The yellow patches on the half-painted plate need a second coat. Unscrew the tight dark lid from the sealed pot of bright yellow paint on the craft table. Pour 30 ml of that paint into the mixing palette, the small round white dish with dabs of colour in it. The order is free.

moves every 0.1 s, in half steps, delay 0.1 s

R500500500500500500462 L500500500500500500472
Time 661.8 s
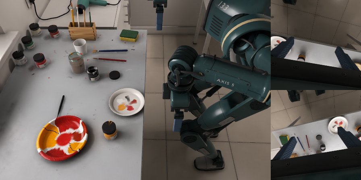C548 R520631454501600500494500400110e530591528 L527657364500600500494500400110e594606333

R496502498500510500500 L497504501499506502500
R492506498500526500500 L492510503500518504500
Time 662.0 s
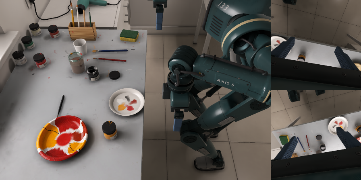C548 R520631454501600500493500400100e530591528 L527657364500600500494500400103e594606333

R484510496500548500500 L486518506501532507500
R477514497500570500500 L479526510498546513500
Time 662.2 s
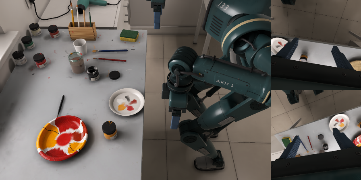C548 R519632454501600500480500402082e530590527 L525658364498600500485499401085e594607332

R473518496500582500500 L474530512496556516500
R471520495499588502500e506488492 L471532513495562520500
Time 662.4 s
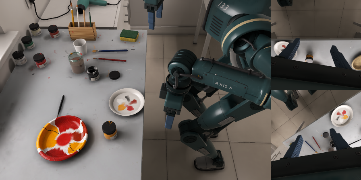C548 R516633454501600500452501412072e530590527 L523662366493600500466497406082e594608332

R470520494499590502500e507486490 L471532513491562522500
R470520494498592499500e505490489 L470530512489562526500
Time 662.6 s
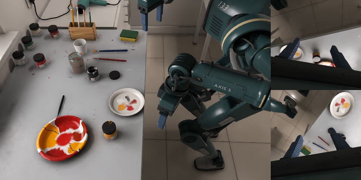C548 R514635453501600500432500427072e531589526 L521664367487599500450494414082e594609332

R471522495498592499500 L470530512487560527500
R470522494499592502500 L470528512485558526500
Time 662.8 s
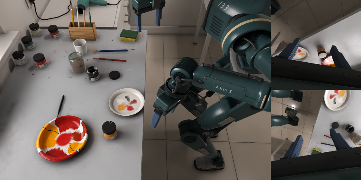C548 R509638452501600499407501463072e532588525 L517669368475597501428482433082e595609332

R470522494499590502500 L470526512480558528500
R471524495500590500500 L470526512477556529500
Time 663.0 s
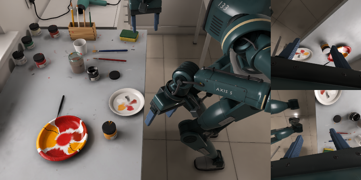C548 R506640452500600499400500497072e532587523 L513672370466594502418471451082e596609332

R470524497500592500500 L470526512476554531500
R470524494499592502500e504492478 L471526510474552530500
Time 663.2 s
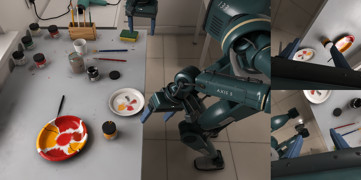C548 R503643451500600500405500531072e532587521 L510675371456590502414458473082e596609332

R471524495499590502500e505492476 L471526510470550530500
R470524494500590500500 L470524512467548531500
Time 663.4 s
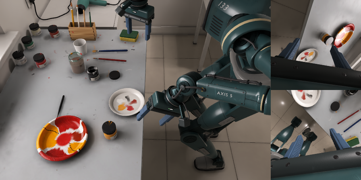C548 R499646450500600500421500562072e532587519 L507677372446584503416446495082e596608332

R470526494500592500500 L470522512463546531500
R471526495500592500500 L471522510460544531500
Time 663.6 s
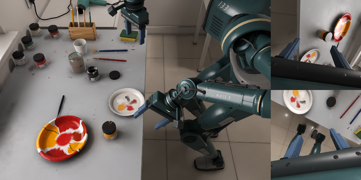C548 R496649450500600500447500585072e532587516 L503680374437578503424438517082e595610332

R470526497499592502500 L471520510458542531500
R471528495499590502500 L470520512456540530500
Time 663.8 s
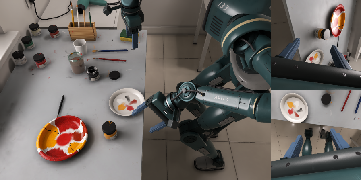C548 R493652449500600500480500598072e532587513 L500683375429570503436434539082e593612331

R470528494499590502500 L468520511454538531500
R470528494500592500500 L469520509452536530500
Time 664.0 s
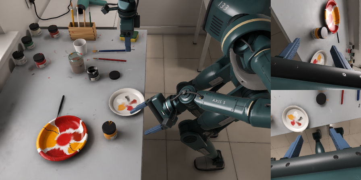C548 R490655449500600500514500599072e532588511 L497685377422562503451435559082e590616330

R471528495498592499500 L471518510448534528500
R471528495499590502500e487532485 L471518513447532525500
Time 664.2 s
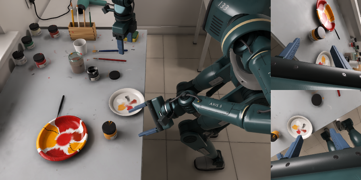C548 R486658448500600500548500588072e532590507 L493687377416554504467444576082e587621330

R470530494499590502500e481542488 L471518513446528524500
R470532494500592500500e483546485 L472520511446526523500
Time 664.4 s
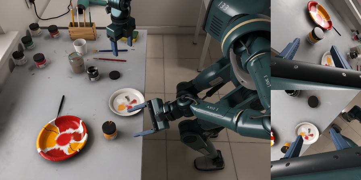C548 R483661447500600500574500567072e530593505 L490689379411546504482458589082e584626330

R473528496500586500500e488538483 L473516509450522520500
R478526496499574502500e491534487 L479516507456518516500
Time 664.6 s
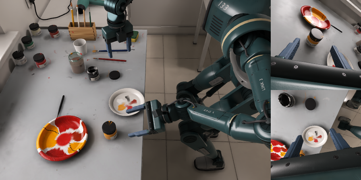C548 R480664447501600500593499537072e528598503 L487692380408539504494476597082e581631330

R481520497499558502500 L485512508466512510500
R486514497500542500500 L489506504477508506500
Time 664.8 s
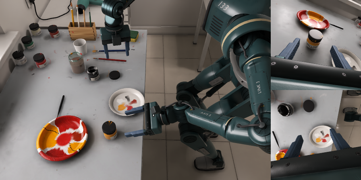C548 R477667446500600500599500512072e527602502 L485693381406534504501491600082e579635331

R491506500500524500500 L495502502487504505500
R498502499 L497502501
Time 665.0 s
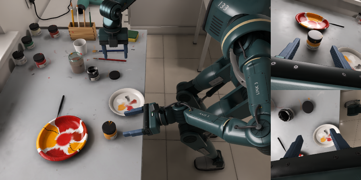C548 R476668446500600500600500498072e527604500 L484694381405532504504499600082e578637331

hold
hold
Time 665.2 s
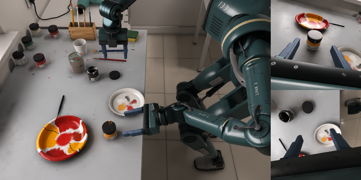C548 R476668446500600500600500497072e527605500 L484694381405532504504500600082e578638331

R500500500 L500500500
L491508500
L480518499
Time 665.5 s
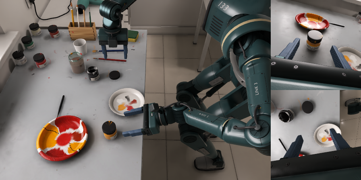C548 R476668446500600500600500497072e527605500 L484694381405532504504500600082e578638331

L464530500
L453538499
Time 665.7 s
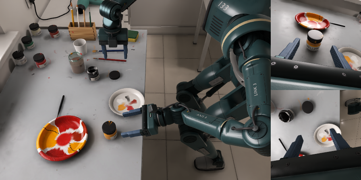C548 R476668446500600500600500497072e527605500 L482696381405532504504500600082e577640332

L451538500
L453532499
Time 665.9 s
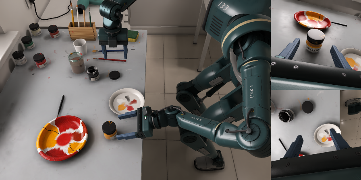C548 R476668446500600500600500497072e527605500 L476700381405532504504500600082e574645333

L462524501e473522514
L469516500
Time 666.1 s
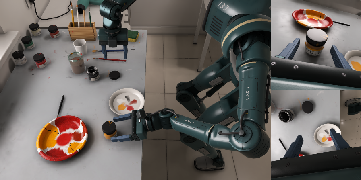C548 R476668446500600500600500497072e527605500 L471704381405532504504500600082e571650335

L478510500
L487506500501500498500
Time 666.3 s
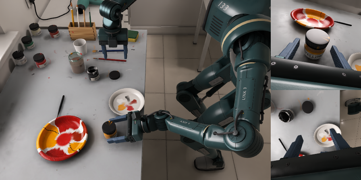C548 R476668446500600500600500497072e527605500 L467705381405532504504500600082e568651336

hold
L497500501
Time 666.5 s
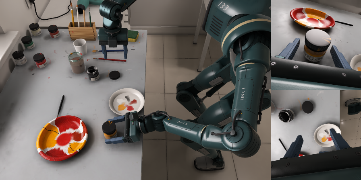C548 R476668446500600500600500497072e527605500 L466706381405532504504500600082e567652337

hold
hold
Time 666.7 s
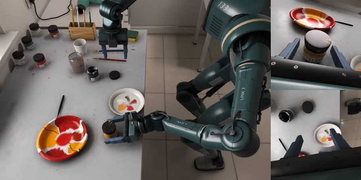C548 R476668446500600500600500497072e527605500 L465706381405532504504500600082e567652337

L500500500500500500460
L500500500500500500460
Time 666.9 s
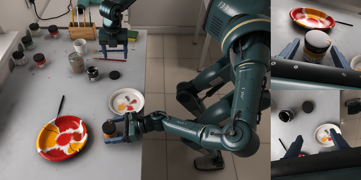C548 R476668446500600500600500497072e527605500 L465706381406532504504500600082e567652337

L500500500500500500460
L500500500500500500460
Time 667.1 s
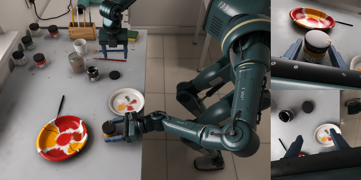C548 R476668446500600500600500497072e527605500 L465706381405532504504500600065e567652337

L500500500500500500460
L502500501500500500460
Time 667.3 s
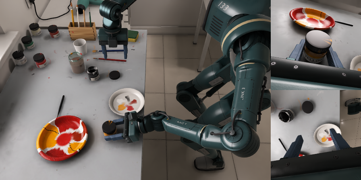C548 R476668446500600500600500497072e527605500 L465706381405532504504500600054e567652337

L502500501500500500490
L500500500500500500490
L500500500500500500490
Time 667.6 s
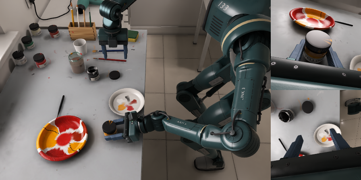C548 R476668446500600500600500497072e527605500 L465706381405532504504500600053e567652337

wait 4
L500484500
L501464503
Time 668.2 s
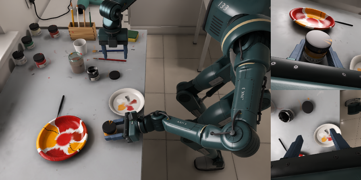C548 R476668446500600500600500497072e527605500 L465706381406533504504500600053e567652337

L500440518500504500500
L501424538500510500500
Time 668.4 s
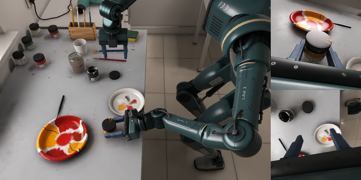C548 R476668446500600500600500497072e527605500 L466703382406533504504500600053e567650336

L505434567500522500500
L508454593499532502500
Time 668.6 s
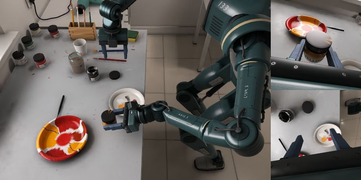C548 R476668446500600500600500497072e527605500 L466693388406533509510500600053e568647335

L509474607500532500500
L510486614500532500500
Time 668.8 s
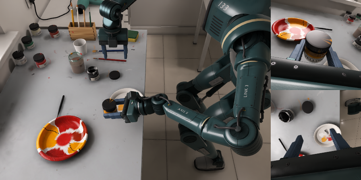C548 R476668446500600500600500497072e527605500 L467689399408532521522500598053e567646335

L511492617500530500500
L512498615500526500500
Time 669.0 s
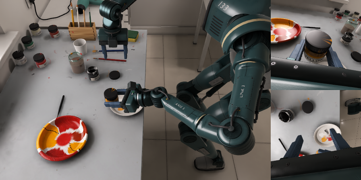C548 R476668446500600500600500497072e527605500 L468688411411533532534500594053e563648337

L513500614500524500500
L514502612500520500500
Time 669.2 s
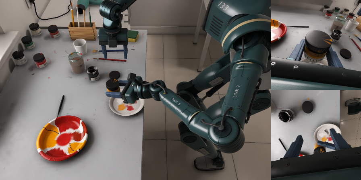C548 R476668446500600500600500497072e527605500 L470687424414533540542500591053e558652340

L511502599500516500500
L509500585500512500500
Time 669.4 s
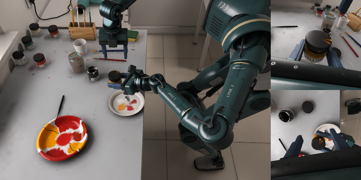C548 R476668446500600500600500497072e527605500 L471688436417533546549500587053e553655345

L506500559500508500500
L506500538500506500500
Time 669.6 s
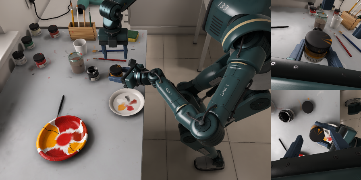C548 R476668446500600500600500497072e527605500 L472688445419533549552500585053e548658349

L503500517
hold
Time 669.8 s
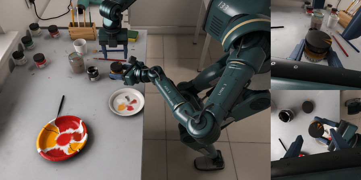C548 R476668446500600500600500497072e527605500 L473688448420533551554500584053e546659352

L500500500
hold
R500502500500502500500
R500506500500506500500
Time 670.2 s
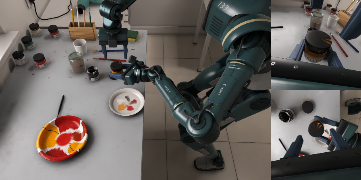C548 R476668446500600500600500497072e527605500 L473688448420533551554500584053e546660352

R501512498500510500500
R500522496500518500500
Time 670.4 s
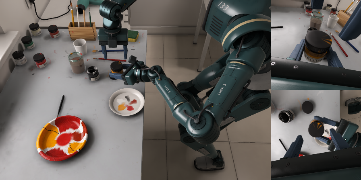C548 R476669446500600500600500495072e527605500 L473688448420533551554500584053e546660352

R500530496500526500500
R499534497500528500500
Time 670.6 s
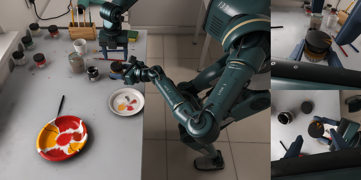C548 R476671445500600500599500489072e527606499 L473688448420533551554500584053e546660352

R501532498499526502500
R501528498499522502500e493516505
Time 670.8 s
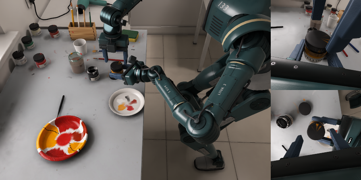C548 R476675445500600500598500478072e527608499 L473688448420533551554500584053e546660352

R500520500500518500500e493520505
R497514501500512500500
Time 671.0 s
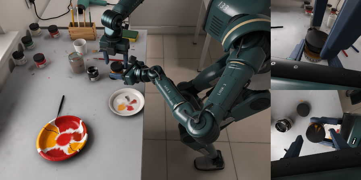C548 R476678445500600500595500470072e526609499 L473688448420533551554500584053e546660352

R500510500500506500500
R500504500500504500500
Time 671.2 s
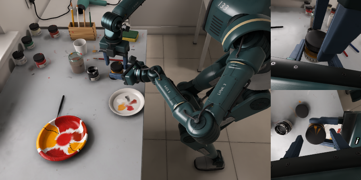C548 R476680445500600500594500465072e526611499 L473688448420533551554500584053e546660352

hold
hold
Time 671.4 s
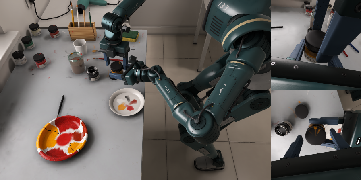C548 R476680445500600500593500463072e525611499 L473688448420533551554500584053e546660352

hold
R500500500500498500460
R500500500500498500460
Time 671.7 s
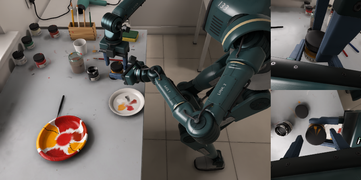C548 R476680445500600500593500463072e525611499 L473688448420533551554500584053e546660352

R500500500500500500460
R500500500500500500460
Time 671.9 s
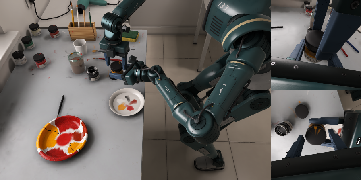C548 R476680445500600500593500464060e525611499 L473688448420533551554500584053e546660352

R500500500500500500460
R500500500500500500490
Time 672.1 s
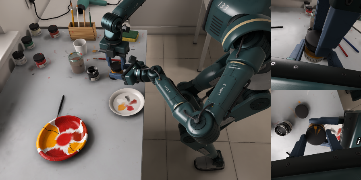C548 R476680445500600500593500464052e525611499 L473688448420533551554500584053e546660352

R500500500500500500490
R500500500500500500490
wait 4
R500500500500488500500
R500500500500472500500
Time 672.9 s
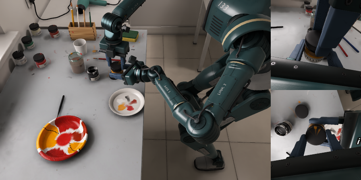C548 R476680445500600500593500464051e525611499 L473688448420533551554500584053e546660352

R502500501500446500500
R502500501500422500500
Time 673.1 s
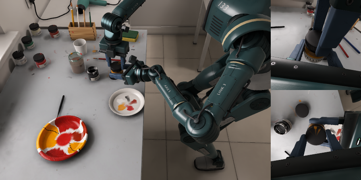C548 R475680445500600500595500470051e525612499 L472688448419533548551501586053e545660353

R502500501503402499500
R502500501503390499500
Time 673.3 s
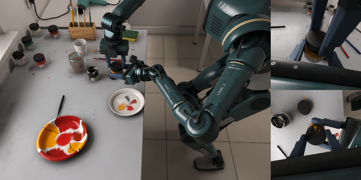C548 R475680445500600499600500495051e525612500 L473688448418533548551501586053e545661353

R500500500501388498500 L500500500500506500500
R500500500501390498500
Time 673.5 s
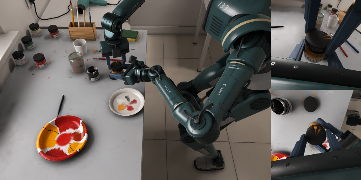C548 R476680445500600500593500536051e525613501 L473688448420532551554500584053e546660352

R500500500503390499500
R502500501503388499500
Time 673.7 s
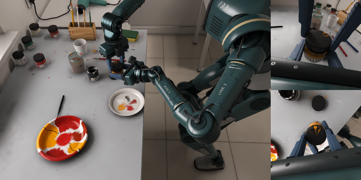C548 R475680445500600499578500563051e524614501 L473688448421533551554499584053e546659352

R502500501503388499500 L500500500497500501500
R502500501503390499500
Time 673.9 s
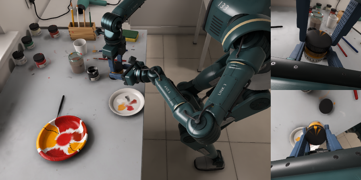C548 R475680445500600499536501593051e524615502 L473688448421532552554499584053e546660352

R502500501504390500500
R502500501504388500500
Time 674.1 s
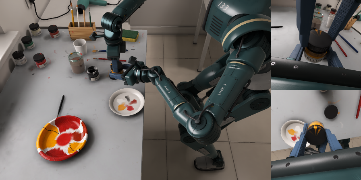C548 R475680445500600499495501600051e524616502 L473688448421532552554499584053e546660352

R501500503503388499500
R501500503503390499500
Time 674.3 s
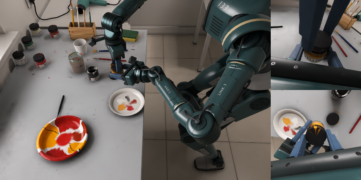C548 R476680445500600499454501589051e524617503 L473688448421532552554499584053e546660352

R501500503504390502500
R499500502504390502500
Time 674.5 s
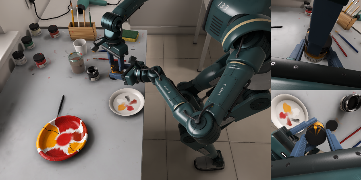C548 R476680445500600499422501562051e523618503 L473688448421532552554500584053e546660352

R499500502504390500500
R499500502503388499500
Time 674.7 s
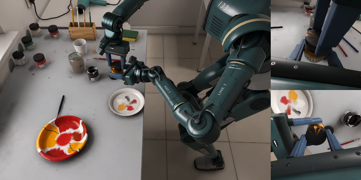C548 R476680445500600499403500525051e523619503 L473688448420532551554500584053e546660352

R499500502502388501500
R499500502502390501500
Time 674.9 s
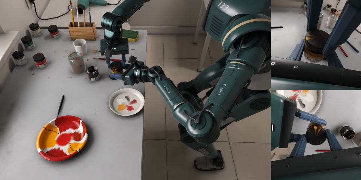C548 R476680445501600499401501483051e523619503 L473688448420532551554500584053e546660352

R499498502502390501500
R499496502502390501500
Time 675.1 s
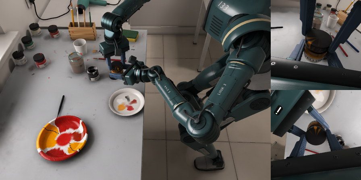C548 R476680445501600500417500445051e523620503 L473688448420532551554501584053e546660352

R499494502502390501500
R500494500500394500500 L501500498
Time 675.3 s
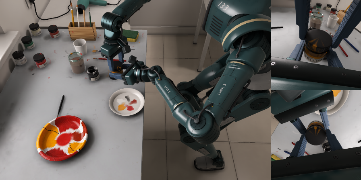C548 R476680445500600500446500416051e523620503 L473688448420532551554501584053e546660352

R500494500500416500500
R500496500500442500500
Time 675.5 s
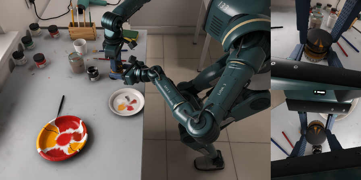C548 R476679445500600500484500401051e523621503 L473688448420533551554501584053e546659352

R500498500500470500500
R500500500500490500500
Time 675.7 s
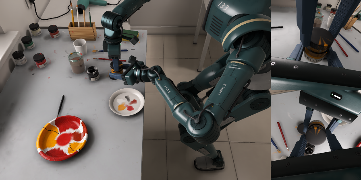C548 R476678445500600500507500400051e523621504 L473688448421533551554500584053e546659352

hold
hold
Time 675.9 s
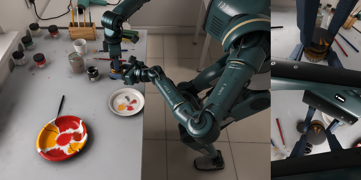C548 R476678445500600500511500401051e523621504 L473688448421533551554500584053e546659352

R502484501
R504468504500504500500 L501500498500498500500
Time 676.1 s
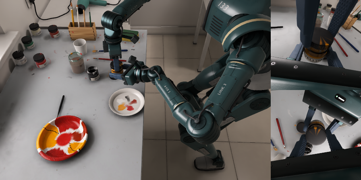C548 R476678445500600500512500401051e523621504 L473688448421533551554500584053e546659352

R519456516500516500500e498462530 L504500491500496500500
R535460528500530500500 L507500481502494501500
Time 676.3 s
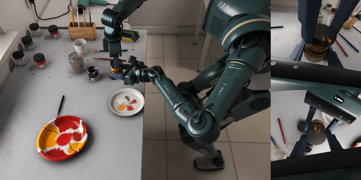C548 R476675445500600500510500401051e523619505 L473688448420533551554500584053e546659352

R544492537500552500500 L513500464502488501500
R548530539498566499500 L520502450500482500500
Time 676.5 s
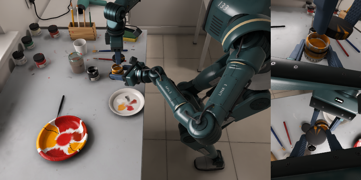C548 R480670448499600500499500400051e523614511 L473688446419532549552500586053e547660351

R541556534498564499500 L525508432500478500500
R533566528498556499500 L531510419500474500500
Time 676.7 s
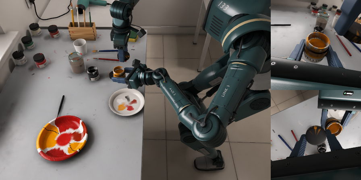C548 R485673453499600500475500403051e522613518 L476688440416532544546500589053e551659348

R524570519501546498500 L533514416500472500500
R518568513501536498500 L531518419500474500500
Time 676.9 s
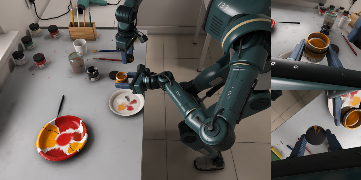C548 R489681456500600500454500411051e522615523 L479689431412533535537500593053e556658344

R513564511500528500500 L527520427500476500500e537482476
R509558509499522502500 L524518438499480502500e527482482
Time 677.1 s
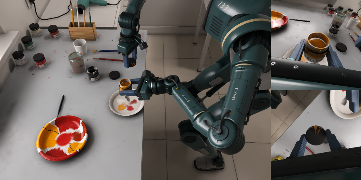C548 R490686457500600500445500417051e521618524 L482691425410533528530500595053e561657341

R506554505500514500500 L519516452499484502500
R504550502500508500500 L517516461500488500500
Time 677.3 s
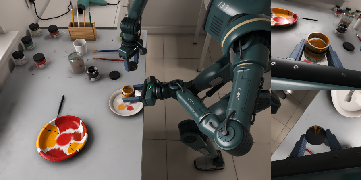C548 R492695459500600500435500424051e521621525 L485693415407532519520500598053e565655339

R504546502 L512512472500490500500
R502540501 L506506483500494500500
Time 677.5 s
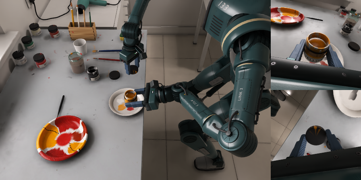C548 R492701459500600500433500426051e521624525 L487695411406532514515500599053e567654338

R501534503
R502530501 L501500498
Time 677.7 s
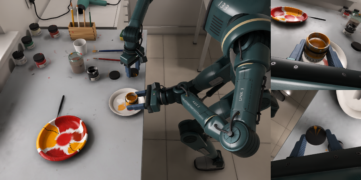C548 R492705459500600500432500426051e521626524 L488696409406532512513500599053e567654338

R500524500
R500518500
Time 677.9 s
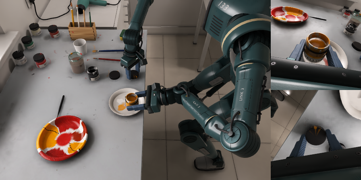C548 R493709459500600500432500426051e521628524 L488696409406532512512500599053e568654338

R500512500
R500510500
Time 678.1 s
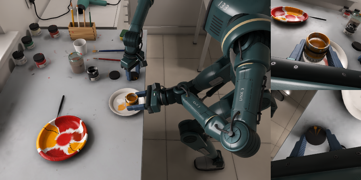C548 R492710459500600500432500426051e521630524 L488696409406532512512500599053e568654338

hold
hold
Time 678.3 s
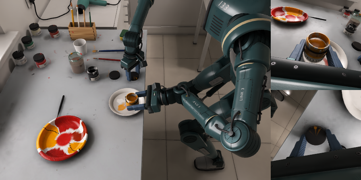C548 R492710459500600500432500426051e521630524 L488696409406532512512500599053e568654338

R500504500499500502515 L501500498491500496500
R500500500 L501500498478500489500
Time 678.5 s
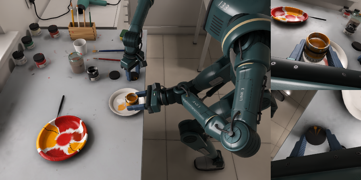C548 R492710459501600500432501426051e521630524 L488696409406532512512500599053e568654338

R500498500 L500500500470500483500
R500494500 L497498505465500480500
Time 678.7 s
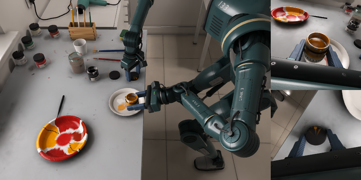C548 R493711459500600500433500426061e521630524 L488696408407536509513507599053e567653338

R500486500 L496500509462500481500
R500472500 L495504511461500480500
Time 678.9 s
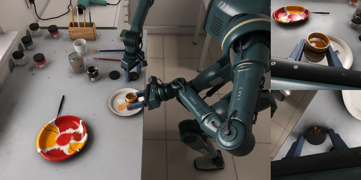C548 R493710459500600500433500426066e521629524 L488696408409542505513516598053e563654339

R505450503 L495504511461498480500
R513430509e503448517 L497504510461498480500
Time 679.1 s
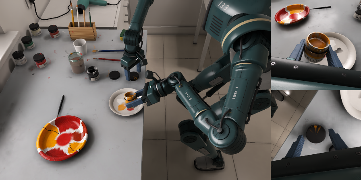C548 R493707459500600500432500426066e521628525 L487696410414550497516533593053e559656342

R524418514 L500502504461500480500
R537414520 L503500499462500481500
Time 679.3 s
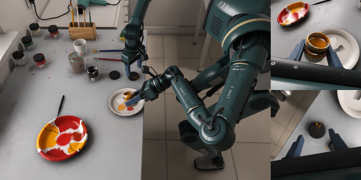C548 R494700460500600500433500426066e521622527 L487697411417555488518545587053e553658346

R547418528 L502498496466500483500
R553426533 L501498498470500485500
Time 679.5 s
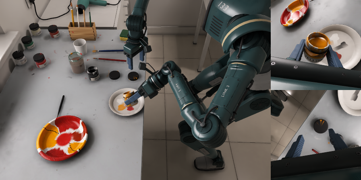C548 R498690462499600500433499426066e522616531 L487697411421559480522556580053e549660350

R559436534 L501498498473500487500
R561446535 L503498499475500488500
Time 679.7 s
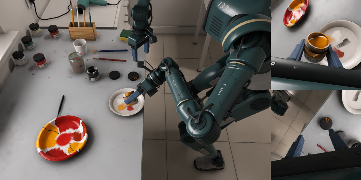C548 R504682466499600500433499426066e524610537 L487697410425560473525564572053e545660353

R556458532 L503498499477500488500
R545468527 L501500498477500488500
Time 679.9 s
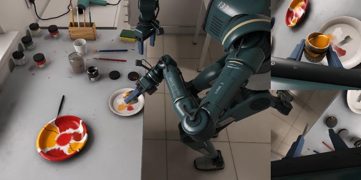C548 R510676470499600500433499426066e527606542 L487697410428561467529570566053e542660355

R531480518 L500498500480500490500
R520488510 L500498500482500491500
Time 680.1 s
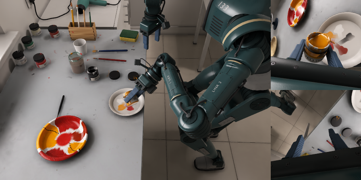C548 R516672473499600500433499426066e529604546 L487697410430560462532574559053e540660358

R511494505 L500498500484500492500
L500498500486500493500
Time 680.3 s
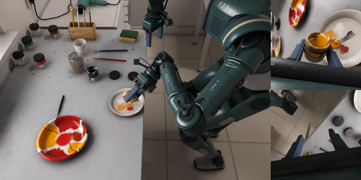C548 R518671474499600500433500426066e529603547 L487696410432560457534577554053e538660360

L502500501489500495500
L500500500493500496500
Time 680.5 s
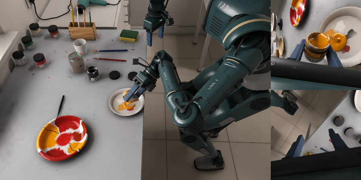C548 R518670474499600500433500426066e530603548 L487696410434559455536579550053e536660362

hold
L499500502
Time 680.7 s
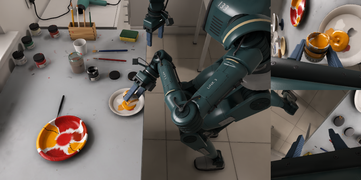C548 R518670474500600500433500426066e530603548 L487696410435559452538580547053e536660363

hold
hold
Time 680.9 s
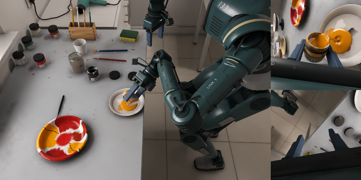C548 R518670474500600500433500426066e530603548 L487696410435559452538580547053e535660363

hold
hold
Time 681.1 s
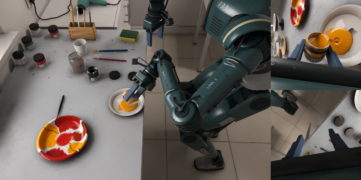C548 R518670474500600500433500426066e530603548 L487696410435559452538580547053e535660363

hold
hold
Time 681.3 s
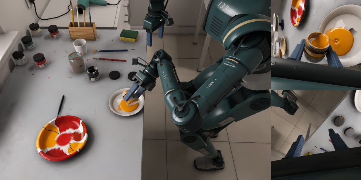C548 R518670474500600500433500426066e530603548 L487696410435559452538580547053e535661363

hold
hold
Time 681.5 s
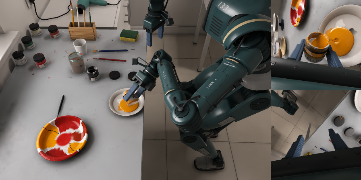C548 R518670474500600500433500426066e530603548 L487696410435559452538580547053e535661363

hold
hold
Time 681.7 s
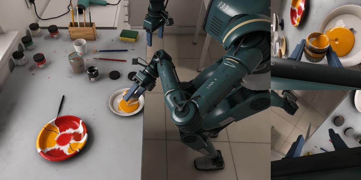C548 R518670474500600500433500426066e530603548 L487696410435559452538580547053e535661363

hold
hold
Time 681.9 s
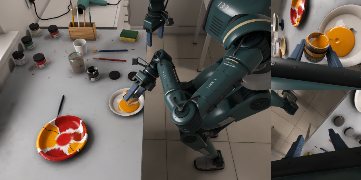C548 R518670474500600500433500426066e530603548 L487696410435559452538580547053e535661363

hold
hold
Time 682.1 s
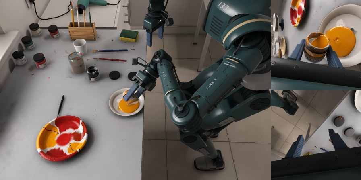C548 R518670474500600500433500426066e530603548 L487696410435559452538580547053e535661363

hold
hold
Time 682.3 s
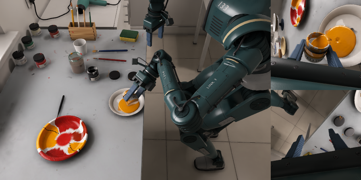C548 R518670474500600500433500426066e530603548 L487696410435559452538580547053e535661363

L500500500511500505500
L500500500522500511500
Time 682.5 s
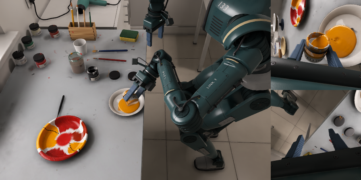C548 R518670474500600500433500426066e530603548 L487696410435559452538580547053e535661363

R500500500 L501502498530500515500
L500502500538500519500
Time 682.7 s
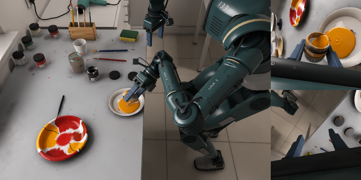C548 R518670474500600500433500426066e530603548 L487696410433560457535577553053e537660360

L497502501540500522500
L496502503540500522500
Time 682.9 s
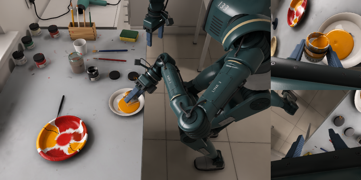C548 R518670474500600500433500426066e530603548 L487697410430561463531573561053e542660356

L496502503541500520500
L496498500541500520500
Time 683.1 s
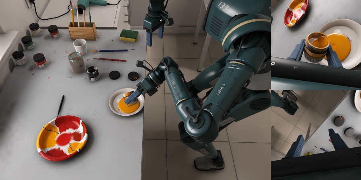C548 R518670474500600500433500426066e530603548 L487697410424559475524562575053e546660352

L482488478540498522500
L465478454539496521500
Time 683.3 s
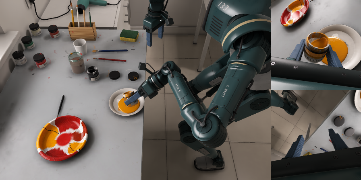C548 R518670474500600500433500426066e530603548 L486697411419557484519551584053e551659348

L455482438537496520500
L451492431535496520500
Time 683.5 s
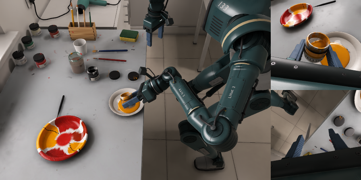C548 R518670474500600500433500426066e530603548 L483694406415552491514539591053e557655342

L453500432533496519500
L457504438531496518500
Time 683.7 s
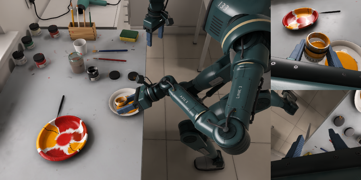C548 R518670474500600500433500426066e530603548 L477693399412547496510527596053e563650338

L464512446530496517500
L468518453526496515500
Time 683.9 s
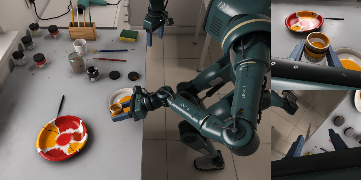C548 R518670474500600500433500426066e530603548 L472694392409541500507516598053e567648336

L473524460519498512500
L479528470514498507500
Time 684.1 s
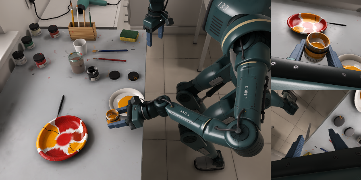C548 R518670474500600500433500426066e530603548 L469696386407536503505506600053e568648335

L487532480
L493532488
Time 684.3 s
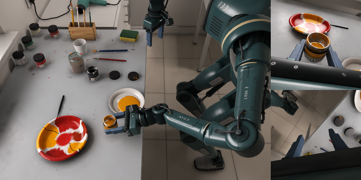C548 R518670474500600500433500426066e530603548 L466699383406533504505500600053e569650336

L498530495
L499524497
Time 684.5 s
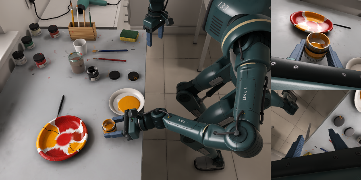C548 R518670474500600500433500426066e530603548 L465703381406533504504500600053e569651336

L500516500
L499510502
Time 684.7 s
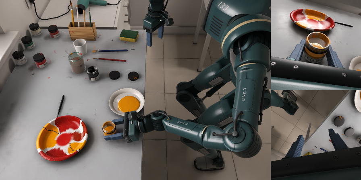C548 R518670474500600500433500426066e530603548 L465705381406533504504500600053e568653337

L500506500
hold
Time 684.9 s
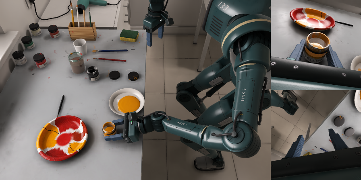C548 R518670474500600500433500426066e530603548 L465706381405532504504500600053e568654337

hold
hold
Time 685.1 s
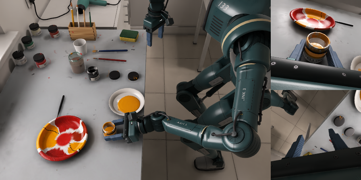C548 R518670474500600500433500426066e530603548 L465706381405532504504500600053e568654337

hold
hold
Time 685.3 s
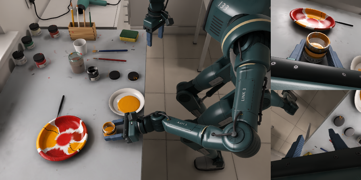C548 R518670474500600500433500426066e530603548 L465706381405532504504500600053e568654337

hold
hold
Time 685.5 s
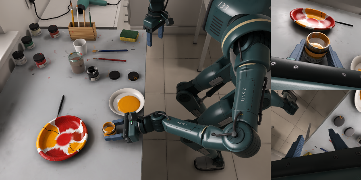C548 R518670474500600500433500426066e530603548 L465706381405532504504500600053e568654337

hold
hold
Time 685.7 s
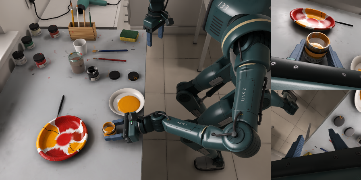C548 R518670474500600500433500426066e530603548 L465706381405532504504500600053e568654337

hold
hold
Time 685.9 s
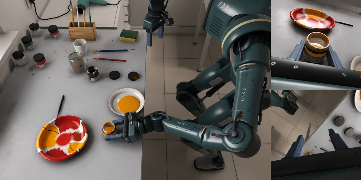C548 R518670474500600500433500426066e530603548 L465706381405532504504500600053e568654337

hold
L500504500500500500529
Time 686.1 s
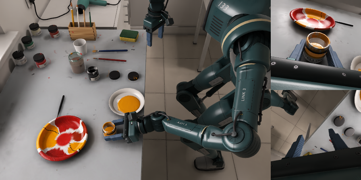C548 R518670474500600500433500426066e530603548 L465706381405532504504500600053e568654337

L500500500
hold
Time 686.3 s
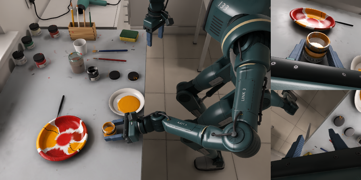C548 R518670474500600500433500426066e530603548 L465706381405532504504500600055e568654337

L503496499
L512496499
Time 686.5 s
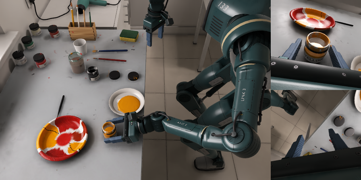C548 R518670474500600500433500426066e530603548 L465706381405532504504500600077e568654337

L522494500
L540486500
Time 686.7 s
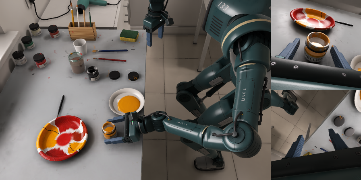C548 R518670474500600500433500426066e530603548 L466706381405532504504500600082e569653337

L555476496
L567464495
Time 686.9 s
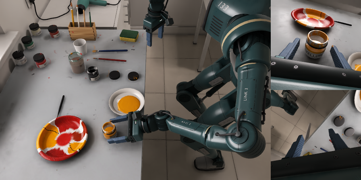C548 R518670474500600500433500426066e530603548 L470704381405532504504500600082e571650335

L572454498
L568446498
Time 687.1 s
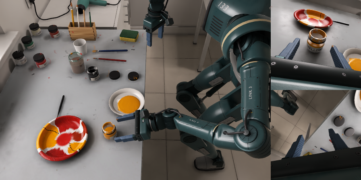C548 R518670474500600500433500426066e530603548 L478701380405532504504500600082e575645333

L561442499
L547446499
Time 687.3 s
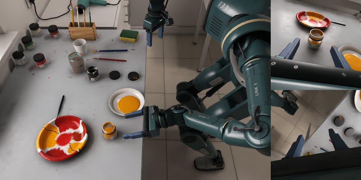C548 R518670474500600500433500426066e530603548 L486695380406533504504500600082e579637331

L537456498
L523468498
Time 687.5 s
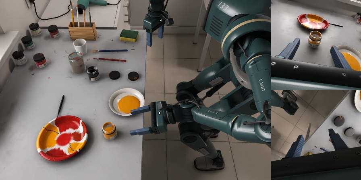C548 R518670474500600500433500426066e530603548 L490690380406533504504500600082e582629330

L513480500
L504488500
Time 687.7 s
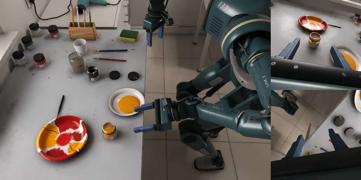C548 R518670474500600500433500426066e530603548 L494685380406533504504500600082e584624330

hold
L500500500
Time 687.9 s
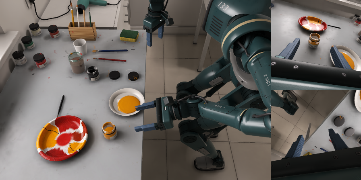C548 R518670474500600500433500426066e530603548 L495684380406533504504500600082e585623330

hold
hold
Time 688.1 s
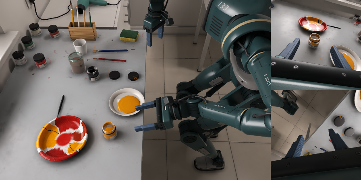C548 R518670474500600500433500426066e530603548 L495683380406533504504500600082e585623330

hold
hold
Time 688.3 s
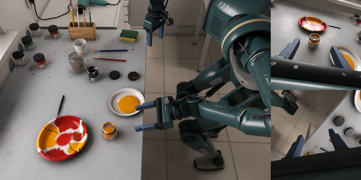C548 R518670474500600500433500426066e530603548 L495683380406533504504500600082e585623330

hold
hold
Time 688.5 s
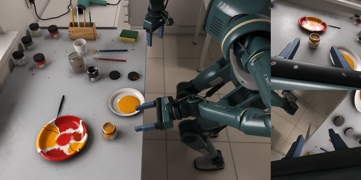C548 R518670474500600500433500426066e530603548 L495683380406533504504500600082e585623330

hold
hold
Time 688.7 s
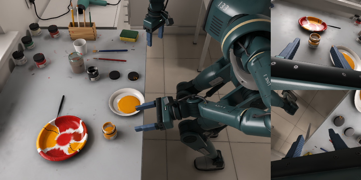C548 R518670474500600500433500426066e530603548 L495684380406533504504500600082e585623330

hold
hold
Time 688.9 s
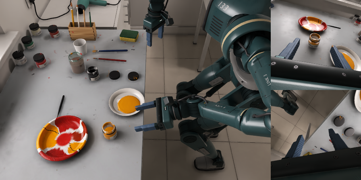C548 R518670474500600500433500426066e530603548 L495684380406533504504500600082e585623330

hold
hold
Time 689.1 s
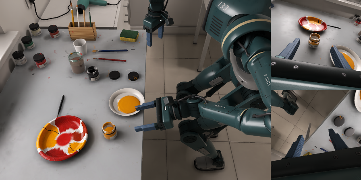C548 R518670474500600500433500426066e530603548 L495684380406533504504500600082e585623330

hold
hold
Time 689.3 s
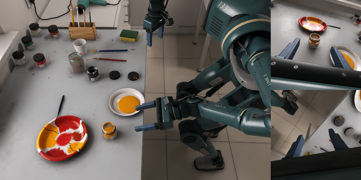C548 R518670474500600500433500426066e530603548 L495684380406533504504500600082e585623330

hold
hold
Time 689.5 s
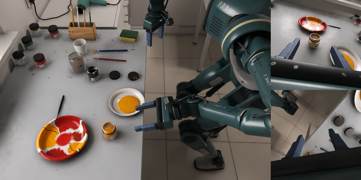C548 R518670474500600500433500426066e530603548 L495684380406533504504500600082e585623330

hold
hold
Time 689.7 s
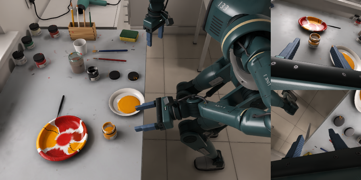C548 R518670474500600500433500426066e530603548 L495684380406533504504500600082e585623330

hold
hold
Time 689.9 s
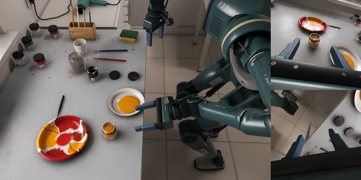C548 R518670474500600500433500426066e530603548 L495684380406533504504500600082e585623330

hold
hold
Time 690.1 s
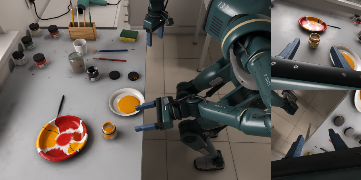C548 R518670474500600500433500426066e530603548 L495684380406533504504500600082e585623330

done
